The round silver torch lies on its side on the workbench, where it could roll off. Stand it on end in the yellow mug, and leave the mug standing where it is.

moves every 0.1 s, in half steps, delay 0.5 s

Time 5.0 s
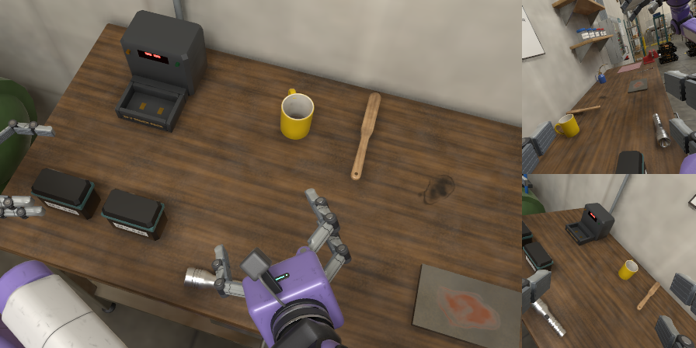C562 R503653309482553583591478534128e571677232 L407686350600507498497510401128e333758316

hold
R497516505498494498500
R492540514491484494500
R489562520488476490500
R487574520486470488500
R489580516486468488500
R490584512485468486460
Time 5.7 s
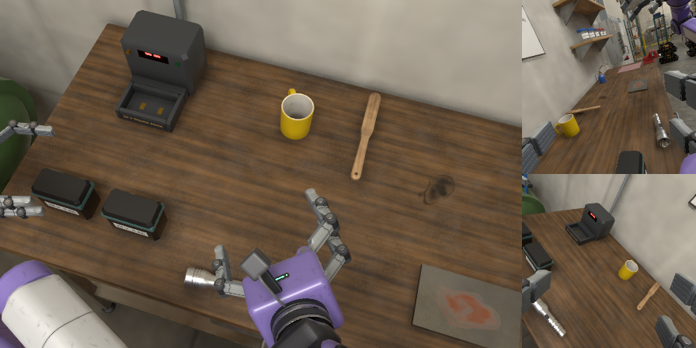C562 R502653309482553583591478535128e571677232 L407686350600507498497511401128e333758316

R491586508485468486460
R492586503487468486460
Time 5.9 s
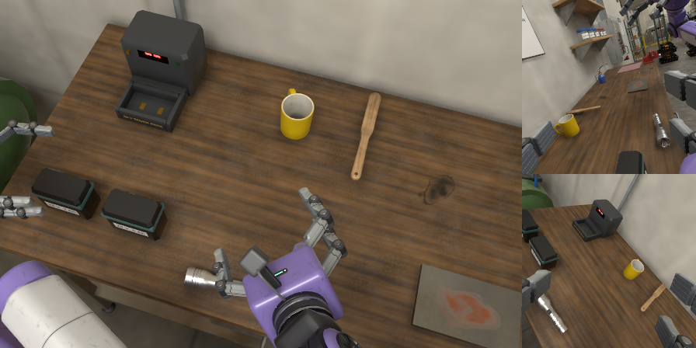C562 R501659311477557579588477542128e572680237 L407686350600507498497511401128e333758316

R496592499487468484460
R499596494487468484460
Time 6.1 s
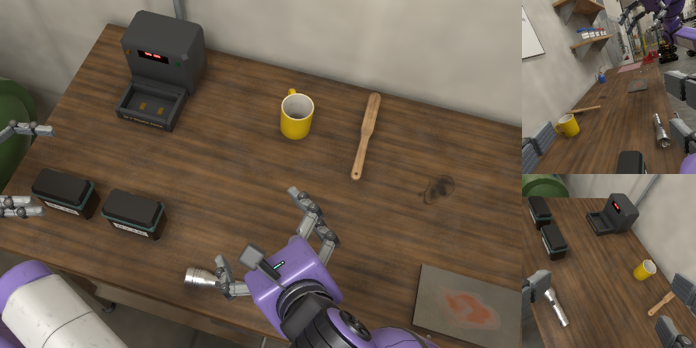C562 R500668313470562573581475554128e574687245 L407686350600507498497510401128e333758316

R501598492489470486479e498562490
R502602489491470485500e501556469
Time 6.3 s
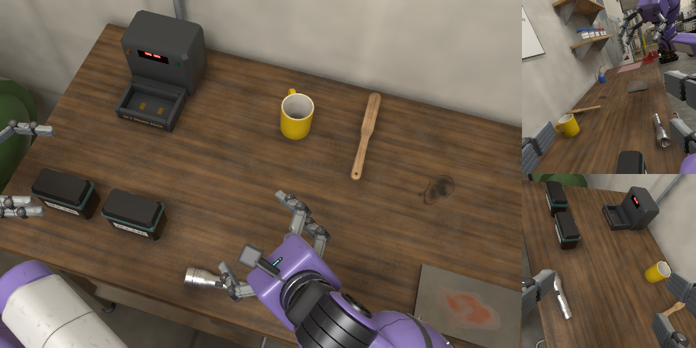C562 R499677314465567565572474565115e574695252 L407686350600507498497510401128e333758316

R506604489491470485500e501548459
R511604494491474485500e496554468
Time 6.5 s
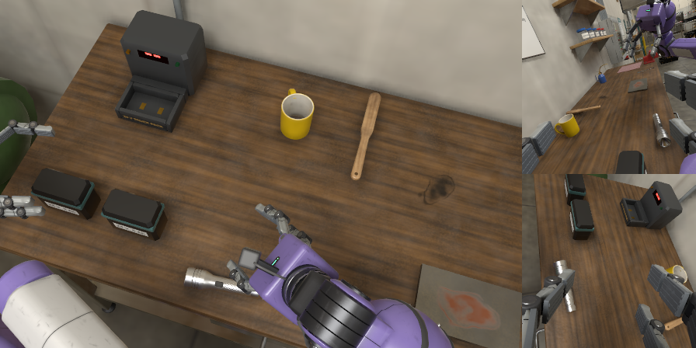C562 R498687315461572557561474574075e574703256 L407686350600507498497510401128e333758316

R506604497494478487500e491566481
R495604495496484490500e486568480
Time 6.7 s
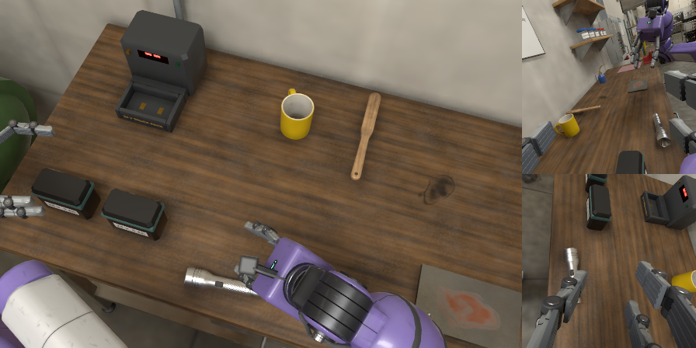C562 R498695314459576551553474581057e574711258 L407686350600507498497510401128e333758316

R489592494497490492500
R485576497497494496500
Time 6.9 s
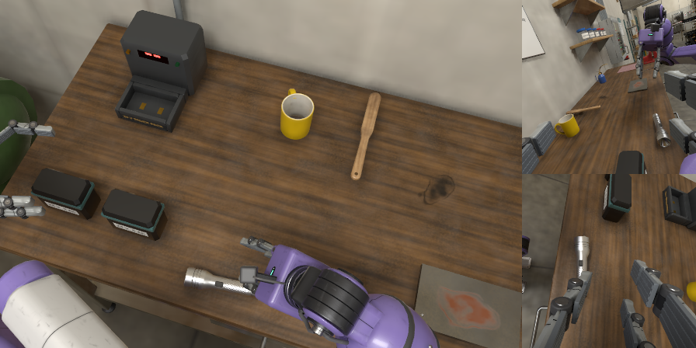C562 R498710313458580542538474589045e574718255 L407686350600507498497510401128e333758316

R487548498500496498500
R494518499
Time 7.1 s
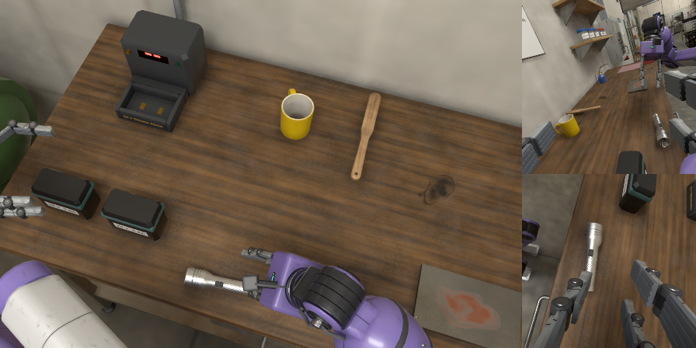C562 R500721312458584535528475593045e574724251 L407686350600507498497511401128e333758316

hold
R500500500
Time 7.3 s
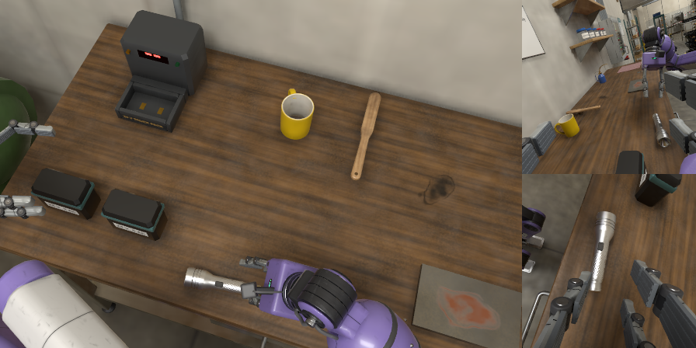C562 R499730312459585532523475594045e572732249 L407686350600507498497510401128e333758316

hold
R498512502
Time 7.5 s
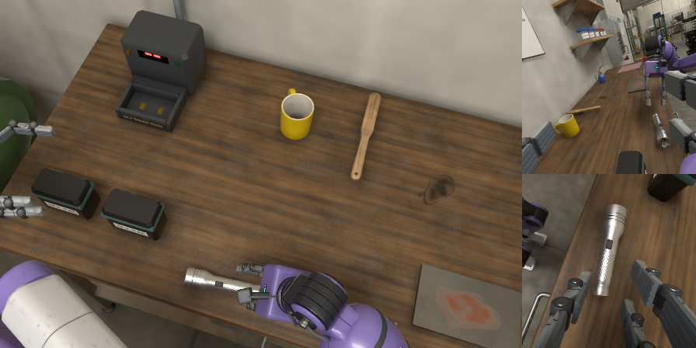C562 R497739312459586530520476595045e571738247 L407686350600507498497511401128e333758316

R495528507e515466467
R492540510e536384429
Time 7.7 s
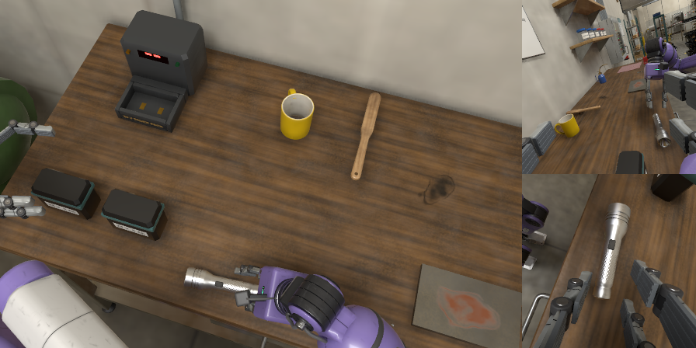C562 R497741312459586530519476595045e570739246 L407686350600507498497511401128e333758316

R491540508e536322425
R491536508e516310453
R494532509e501372482
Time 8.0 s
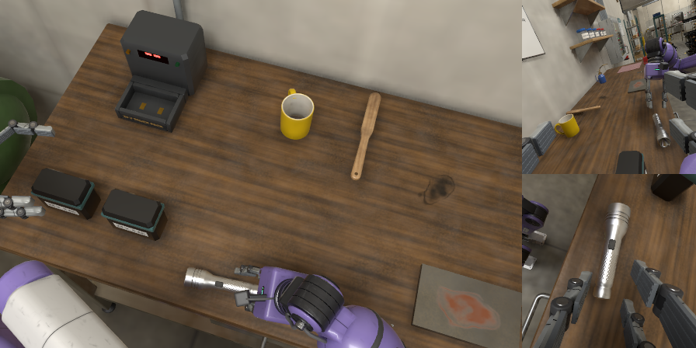C562 R497742312459586530519476595045e570739246 L407686350600507498497511401128e333758316

R497526509e499508504
R497520507e502588512
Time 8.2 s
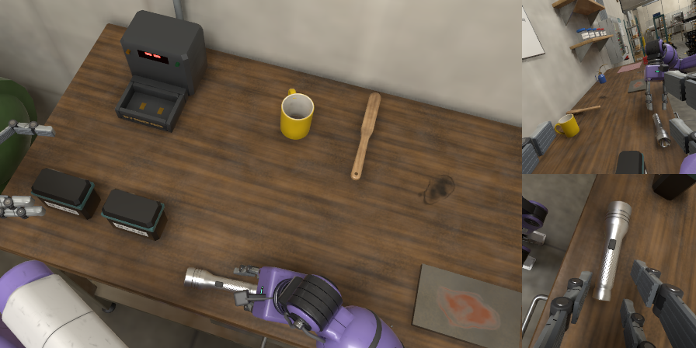C562 R496745312459586530519476595045e571737243 L407686350600507498497510401128e333758316

R499512504500502502500e497580515
R498506502e497540507
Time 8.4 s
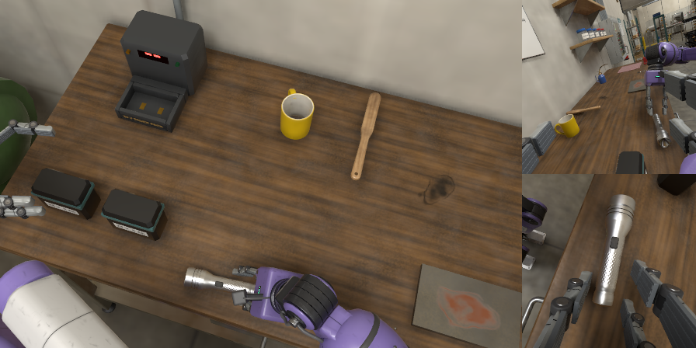C562 R495749313460587530519476595045e576717235 L407686350600507498497511401128e333758316

hold
hold
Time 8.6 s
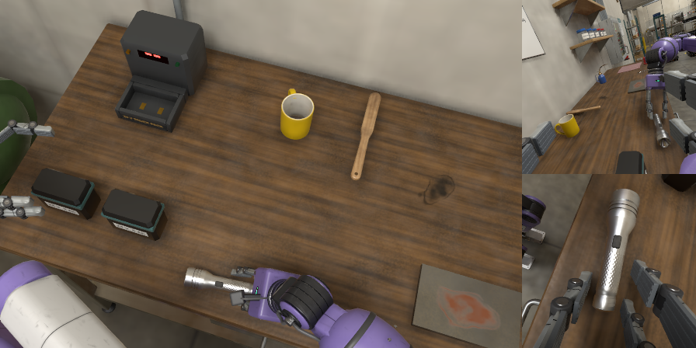C562 R494753314460587530519476595045e576702233 L406686350600507498497511401128e333758316

R500500500
R500500500
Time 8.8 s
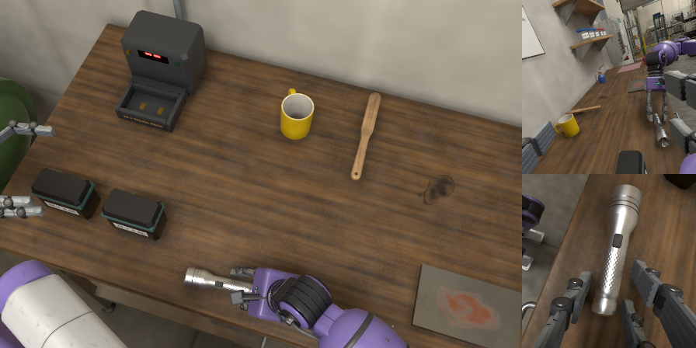C562 R494755315459586530519476595045e576712235 L406686350600507498497510401128e333758316

R500502500
R500504500500500500469
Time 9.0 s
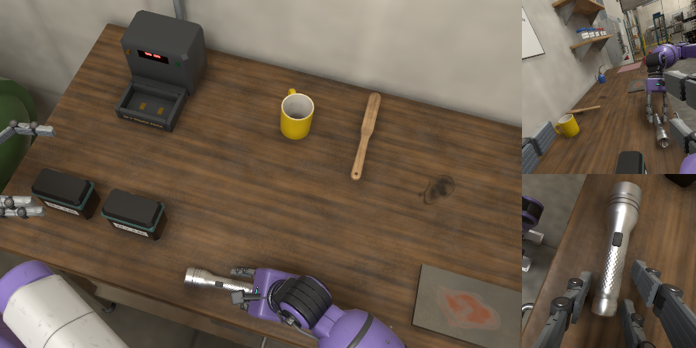C562 R494756315459586530520476595045e576717236 L407686350600507498497510401128e333758316

Re498510502
hold
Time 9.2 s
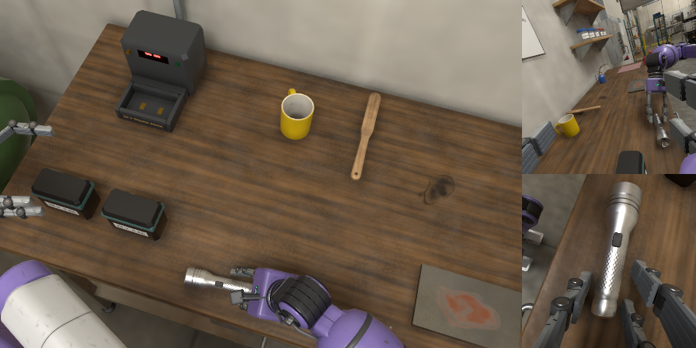C562 R494756315459586530520476595045e576717236 L407686350600507498497510401128e333758316

hold
hold
hold
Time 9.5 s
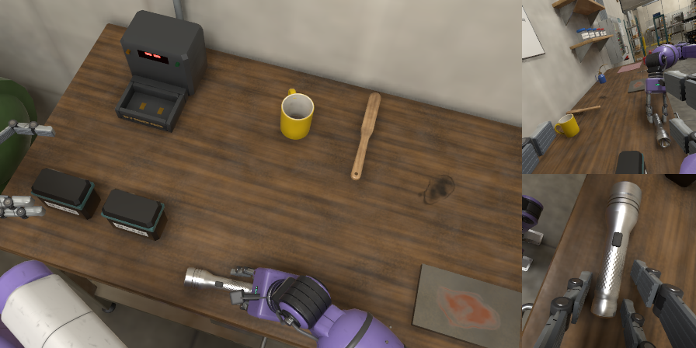C562 R494756315459586530520476595045e576717236 L407686350600507498497510401128e333758316

hold
hold
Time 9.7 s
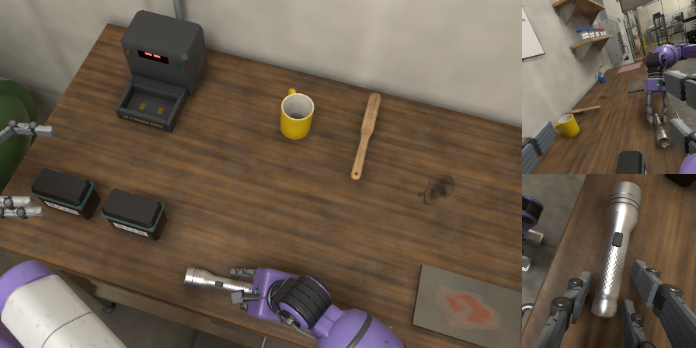C562 R494756315459586530520476595045e575717236 L407686350600507498497511401128e333758316

hold
hold
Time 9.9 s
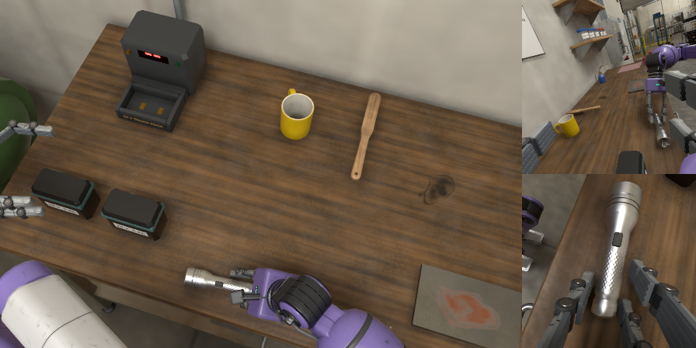C562 R494756316459586530520476595033e575718236 L407686350600507498497510401128e333758316

R497484496
R498462498500498500500
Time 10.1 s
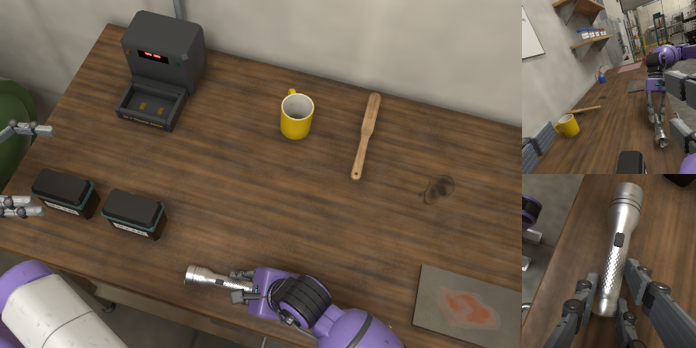C562 R494756316459586531520475595028e575718236 L407686350600507498497510401128e333758316

R501440508508492499500
R503428516515488495500
R506424523523484494500
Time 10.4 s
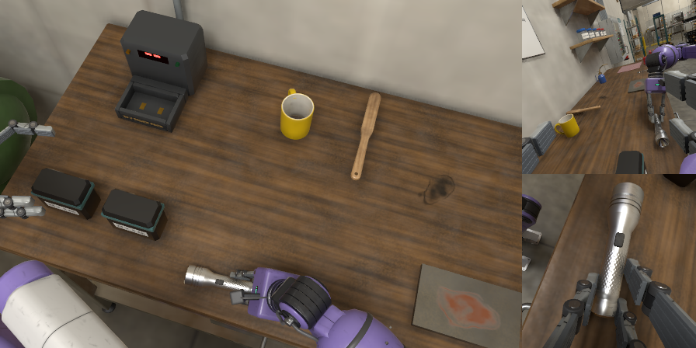C562 R494756316459586531520475595028e575718236 L407686350600507498497510401128e333758316

R508424531527480491500
R509428541529480489500
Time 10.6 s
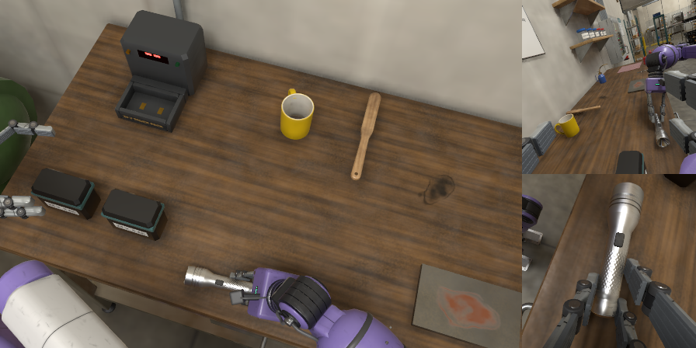C562 R494755315460586530520476595028e576717236 L407686350600507498497510401128e333758316

R513432549530480489500
R514438554530480487500
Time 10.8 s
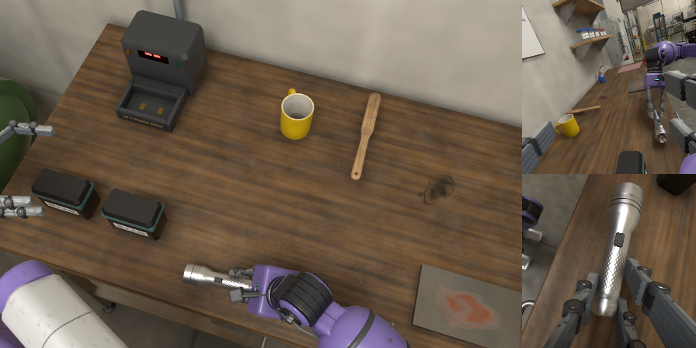C562 R494749316460586532517473595028e576714237 L407686350600507498497510401128e333758316

R514444558530482485500
R515448562529484483500
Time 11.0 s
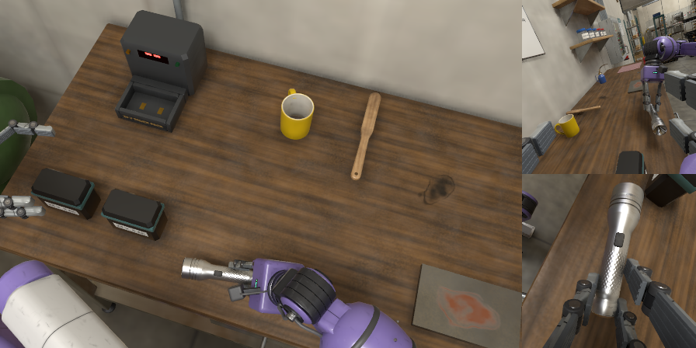C562 R494740318460584536510465593028e576712238 L407686350600507498497510401128e333758316

R515454564529486481500
R517458564527486479500
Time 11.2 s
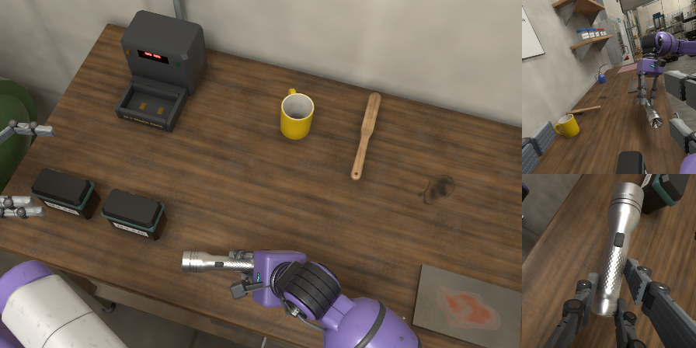C562 R496732323461582542501455589028e576709240 L407686350600507498497511401128e333758316

R518460566527486479500
R518464568526486477500
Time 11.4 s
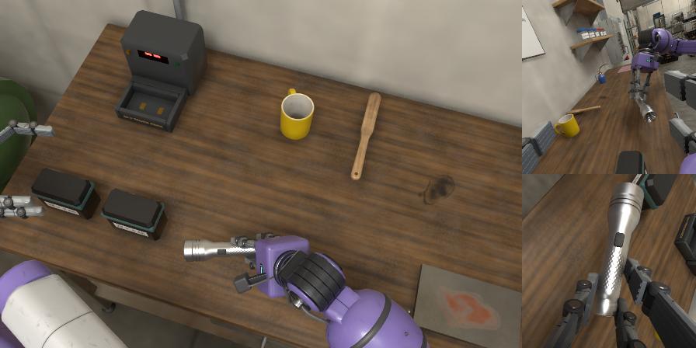C562 R497727327461580546494447585028e576708243 L407686350600507498497510401128e333758316

R518468568524488475500
R518472568524488473500
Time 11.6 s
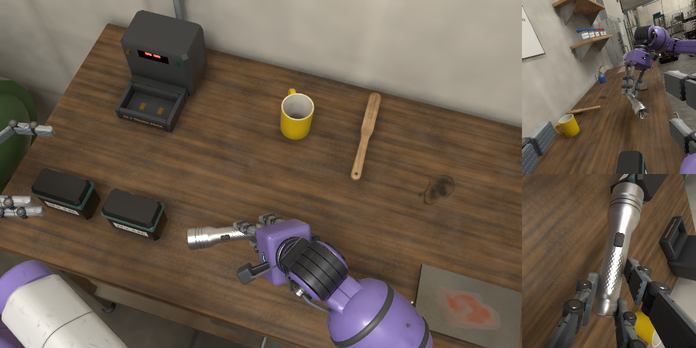C562 R499719335464576554482438576028e576706247 L407686350600507498497510401128e333758316

R518474568523490472500
R520476566521490472500
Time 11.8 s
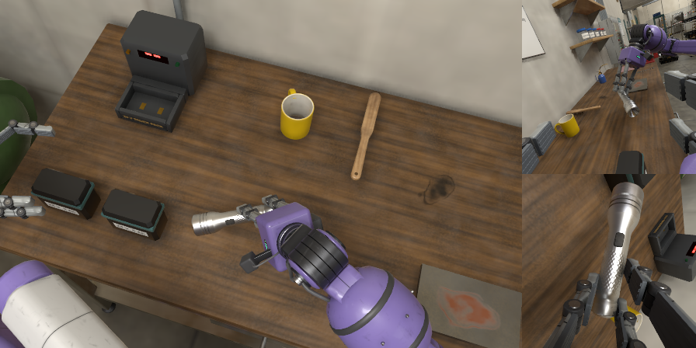C562 R501715343467573559472432568028e575706252 L407686350600507498497510401128e333758316

R520476566521490472500
R518480568519492470500
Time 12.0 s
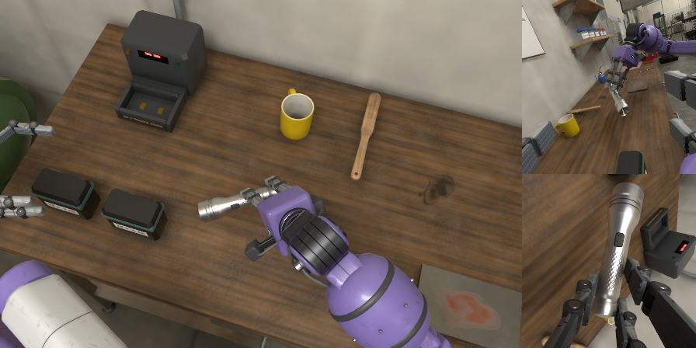C562 R503711350470570565462429559028e574707258 L407686350600507498497510401128e333758316

R518482568519494468500
R518484568516494467500
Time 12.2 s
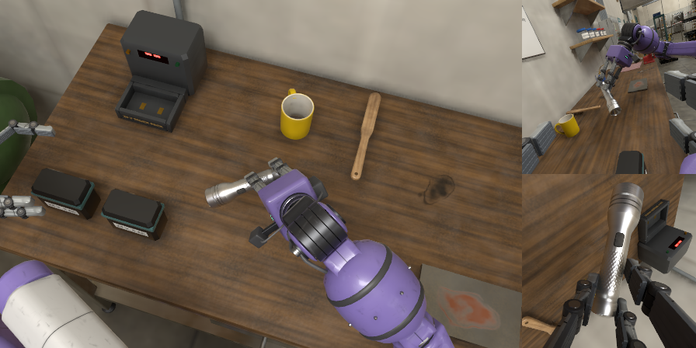C562 R504708356473568568454429553028e573707263 L407686350600507498497510401128e333758316

R520484566516494467500
R520486566515494467500
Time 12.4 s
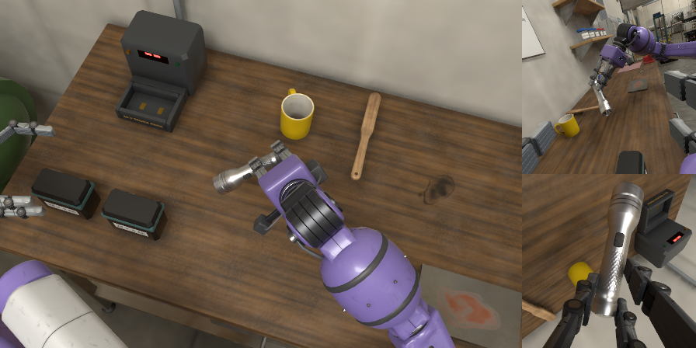C562 R507705365479564574442431543028e571707268 L407686350600507498497510401128e333758316

R520490566512494465500
R518490566512496465500
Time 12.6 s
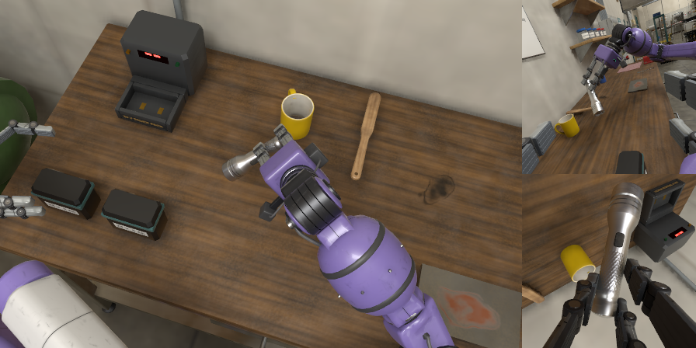C562 R509703373484561578432436536028e570707273 L407686350600507498497510401128e333758316

R517492564510496466500
R519494564508498464500
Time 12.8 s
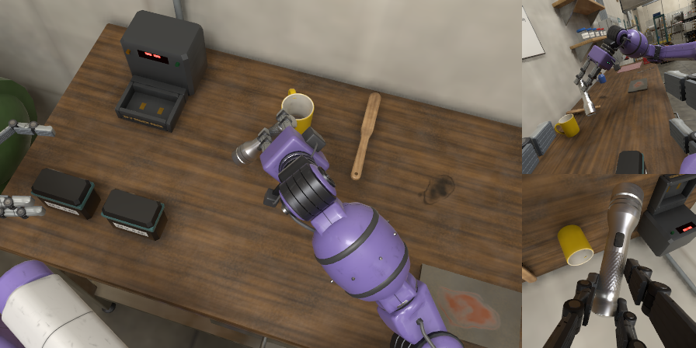C562 R511701381490558581423443531028e568707278 L407686350600507498497510401128e333758316

R519498564508498464500
R517502560506498466500
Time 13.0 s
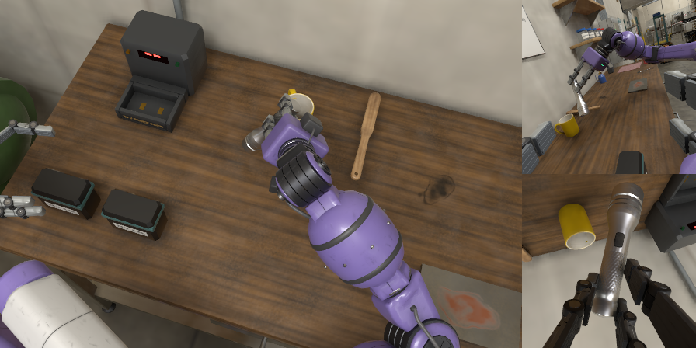C562 R513699388495554584416453526028e566707282 L407686350600507498497510401128e333758316

R515506552505500469500
R514514544504500475500
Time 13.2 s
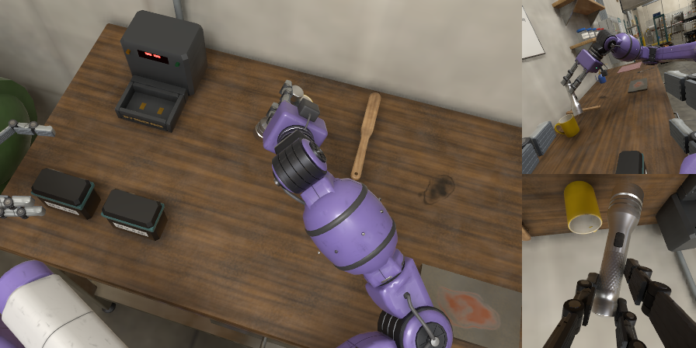C562 R515698396501551586410464523028e563706286 L407686350600507498497510401128e333758316

R510522535503500483500
R505516517503500491500
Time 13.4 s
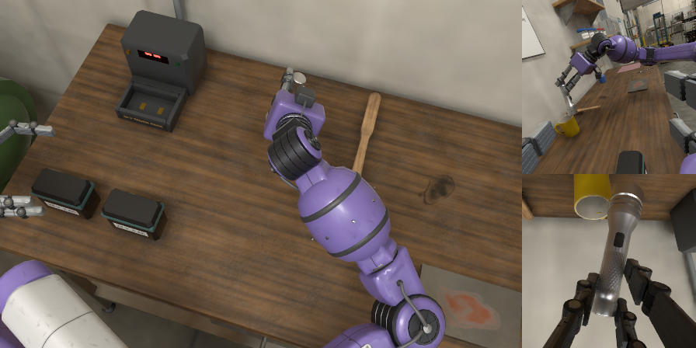C562 R517697403507548587405476521028e561705291 L407686350600507498497510401128e333758316

R501506504
R500500498500500500500
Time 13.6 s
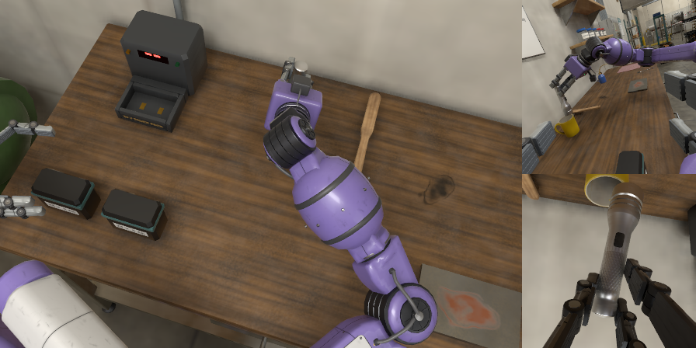C562 R519697410512545588403489519028e558705295 L407686350600507498497510401128e333758316

hold
R500504500
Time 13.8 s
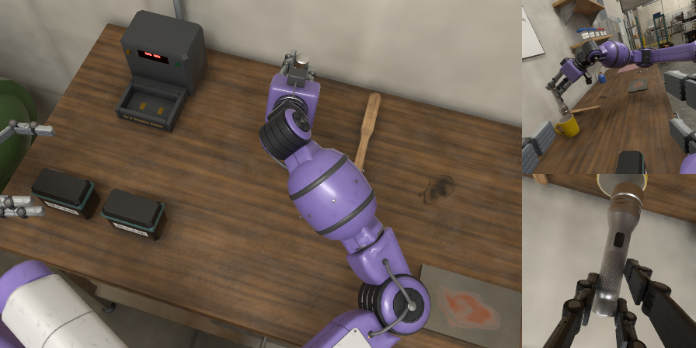C562 R521699415517542589402499520028e556705297 L407686350600507498497510401128e333758316

R500522500
R500544500
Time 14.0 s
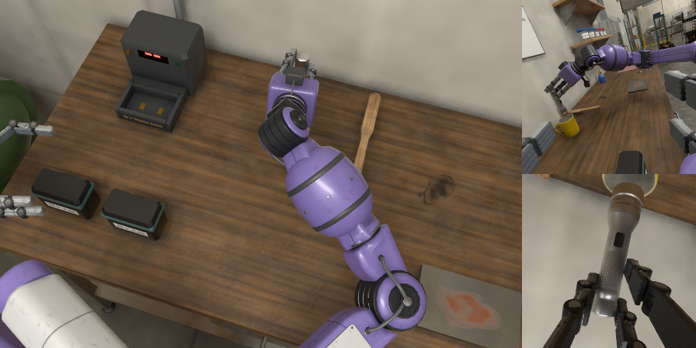C562 R521701418519541589402502520028e555706298 L407686350600507498497510401128e333758316

R502560500
R500562498
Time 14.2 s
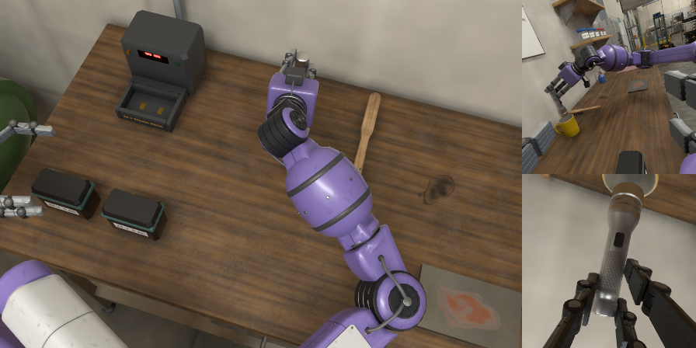C562 R521701418519541589402503519028e555706298 L407686350600507498497510401128e333758316

R500560498
R500554498
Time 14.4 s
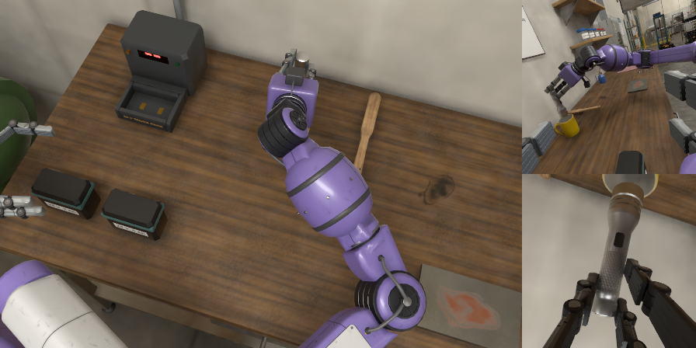C562 R521701418519541589402503520028e555706298 L407686350600507498497510401128e333758316

R500546500
R500540500
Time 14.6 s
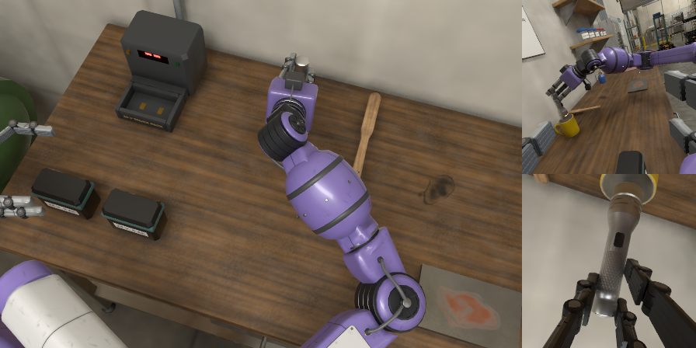C562 R521706418519541589402503520028e556708298 L407686350600507498497510401128e333758316

R500534500
R498528498
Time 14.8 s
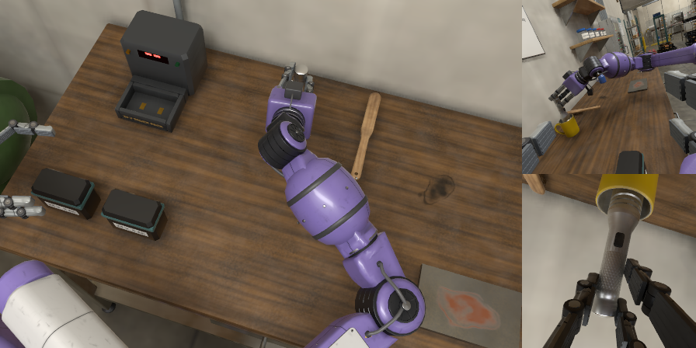C562 R522713418519541589402503520028e556712296 L407686350600507498497510401128e333758316

R498520498
R500514500
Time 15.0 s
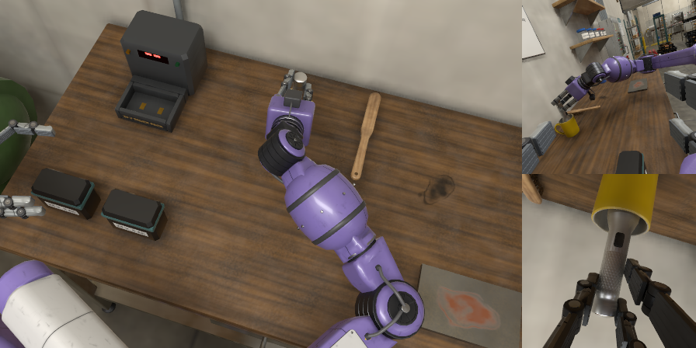C562 R522719418519541589402503520028e557715296 L407686350600507498497510401128e333758316

R500508500
hold
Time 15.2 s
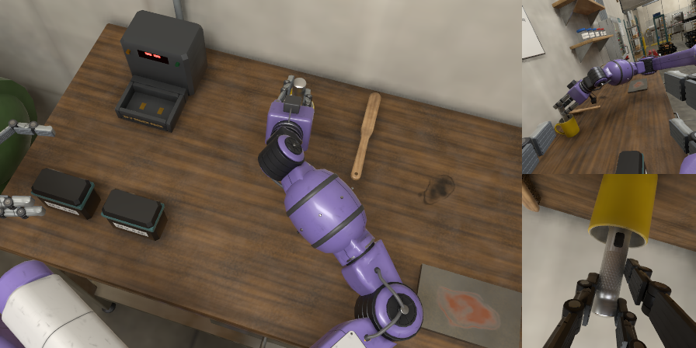C562 R522724418519541589402502520028e557717295 L407686350600507498497510401128e333758316

hold
R500500502500500500500
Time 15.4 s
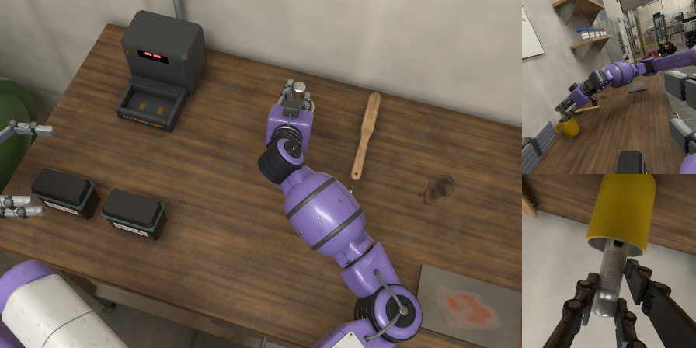C562 R522727418519541589402503520028e557719295 L407686350600507498497510401128e333758316

hold
hold
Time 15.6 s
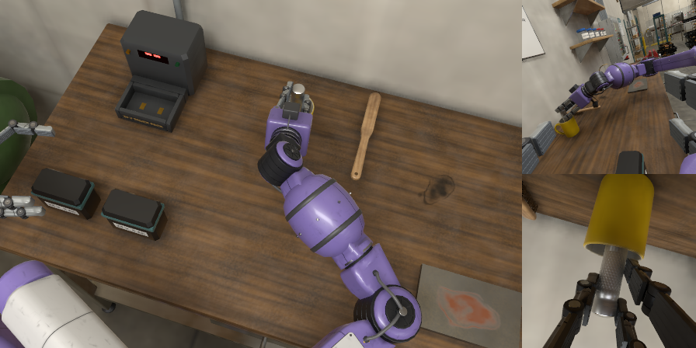C562 R521728417519541589402502519028e557719294 L407686350600507498497511401128e333758316

hold
R500500500500500500500
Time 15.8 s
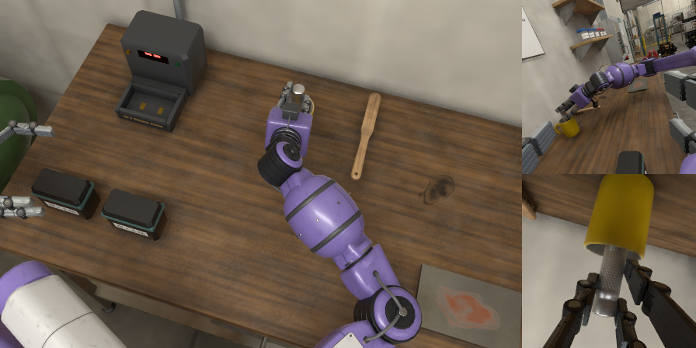C562 R521728417519540589402503520028e557720294 L407686350600507498497511401128e333758316

hold
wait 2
R500500500500500500523
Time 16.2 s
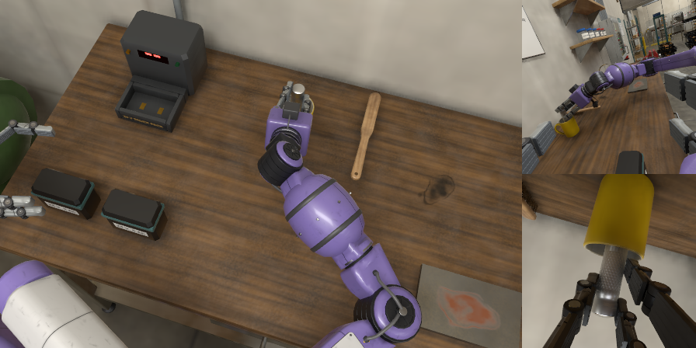C562 R521728418519541589402502519028e557719294 L407686350600507498497510401128e333758316

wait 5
R500500500500500500539
R498494488
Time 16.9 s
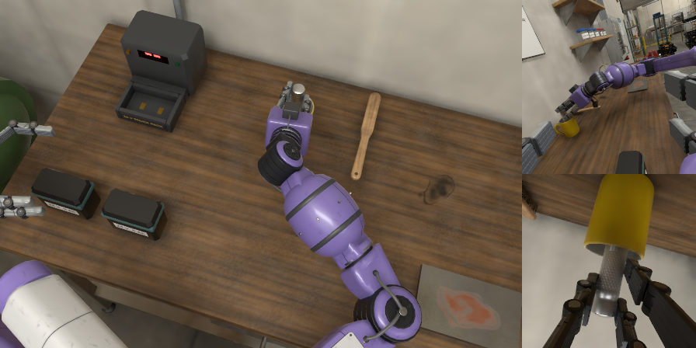C562 R521728418519541589402502519028e557719294 L407686350600507498497510401128e333758316

R495484470500500500540
R491466449500500500540
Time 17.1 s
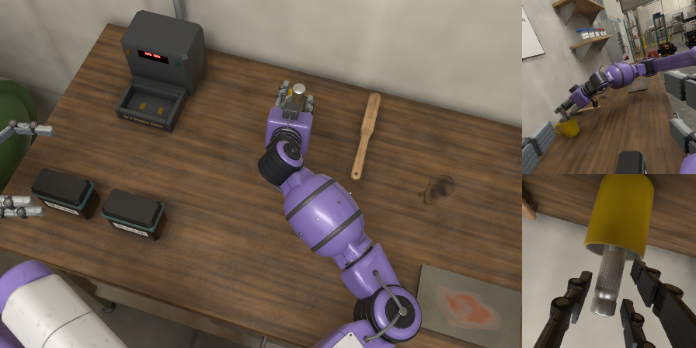C562 R521728418519541589402502519051e557719294 L407686350600507498497510401128e333758316

R486450431500500500534
R482440422
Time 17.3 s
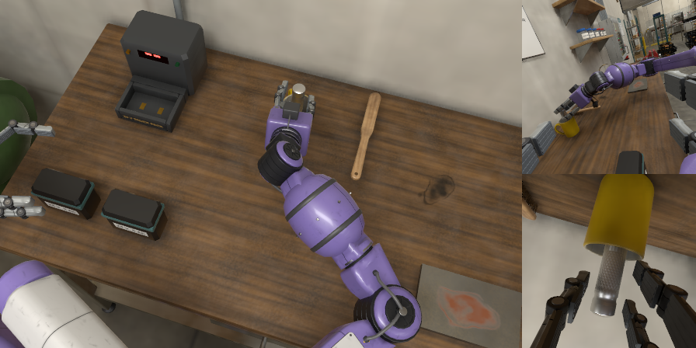C562 R521728418519541589402502519053e557719294 L407686350600507498497510401128e333758316

R482436422
R486440433
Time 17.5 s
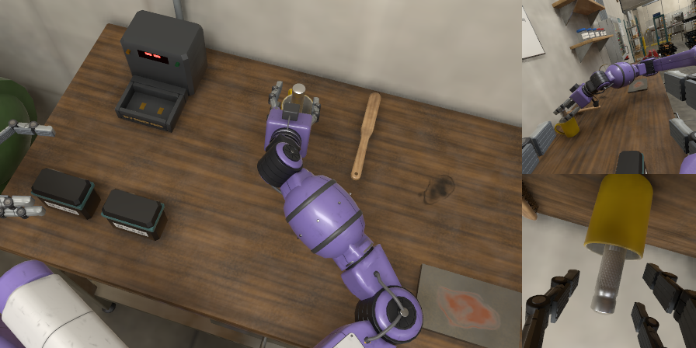C562 R521727416519541589402502519085e557719294 L407686350600507498497510401128e333758316

R491452449
R494470468
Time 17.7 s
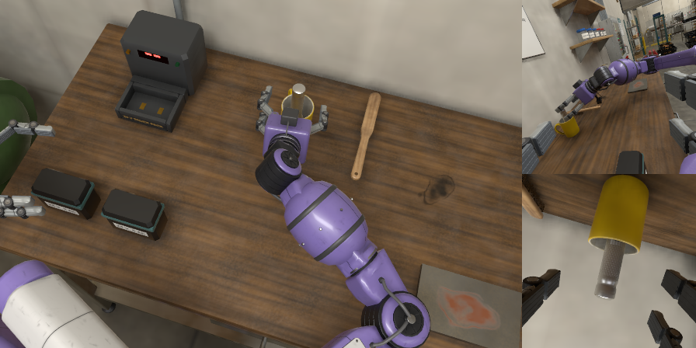C562 R520724411519541589402502519114e559717291 L407686350600507498497510401128e333758316

R498486488
hold
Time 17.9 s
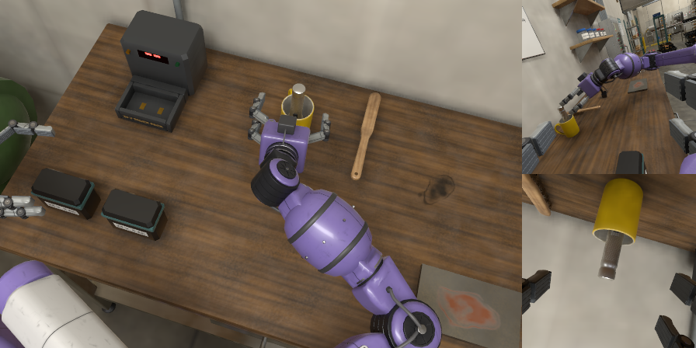C562 R518716400519540590402502519128e562714287 L407686350600507498497511401128e333758316

hold
hold
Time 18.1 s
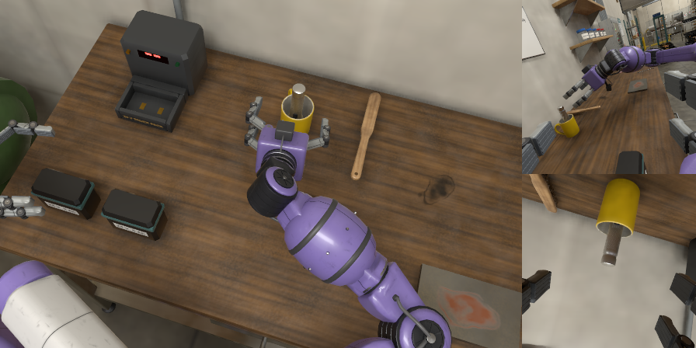C562 R516709393519540590402502519128e564709284 L407686350600507498497511401128e333758316

hold
hold
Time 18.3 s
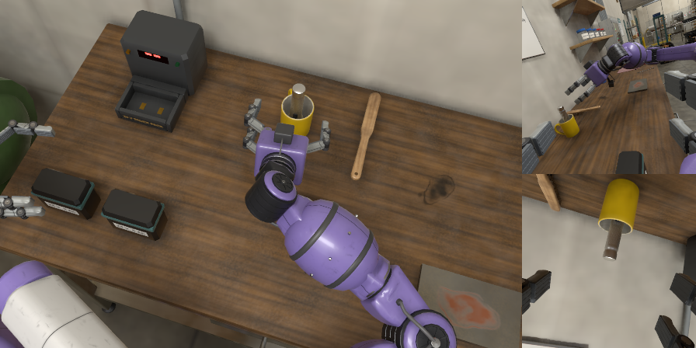C562 R516707390519540590402502519128e565707283 L407686350600507498497511401128e333758316

hold
hold
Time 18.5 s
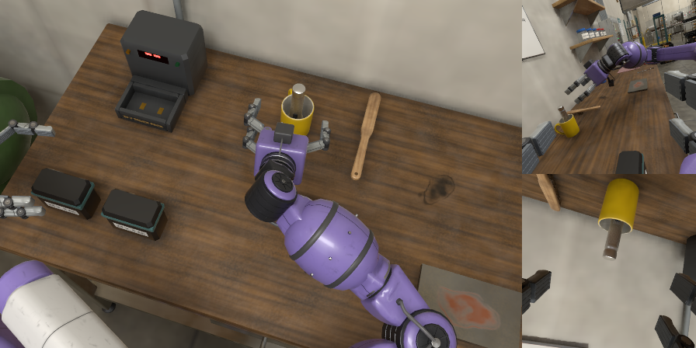C562 R516707391519541589402502519128e565707283 L407686350600507498497510401128e333758316

hold
hold
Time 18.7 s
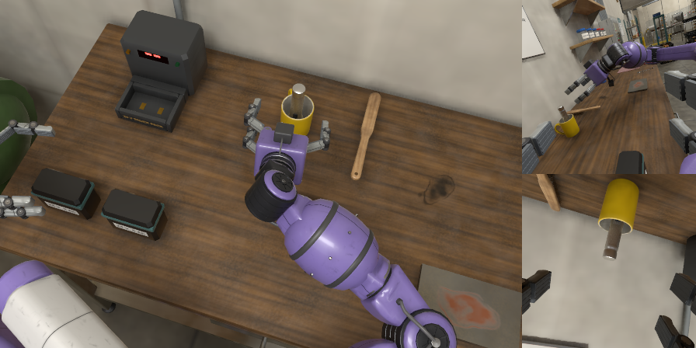C562 R516707391519541589402502519128e565707283 L407686350600507498497510401128e333758316

hold
hold
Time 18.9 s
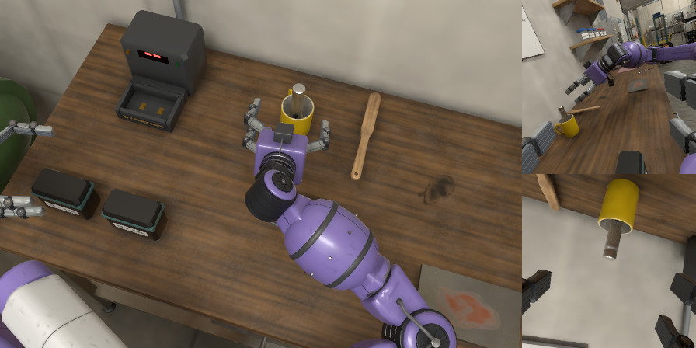C562 R516707391519541589402502519128e565707283 L407686350600507498497510401128e333758316

hold
hold
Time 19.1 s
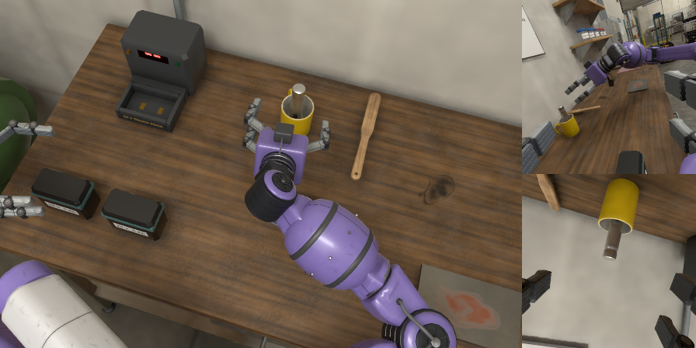C562 R516707391519541589402502519128e565707283 L407686350600507498497510401128e333758316

done
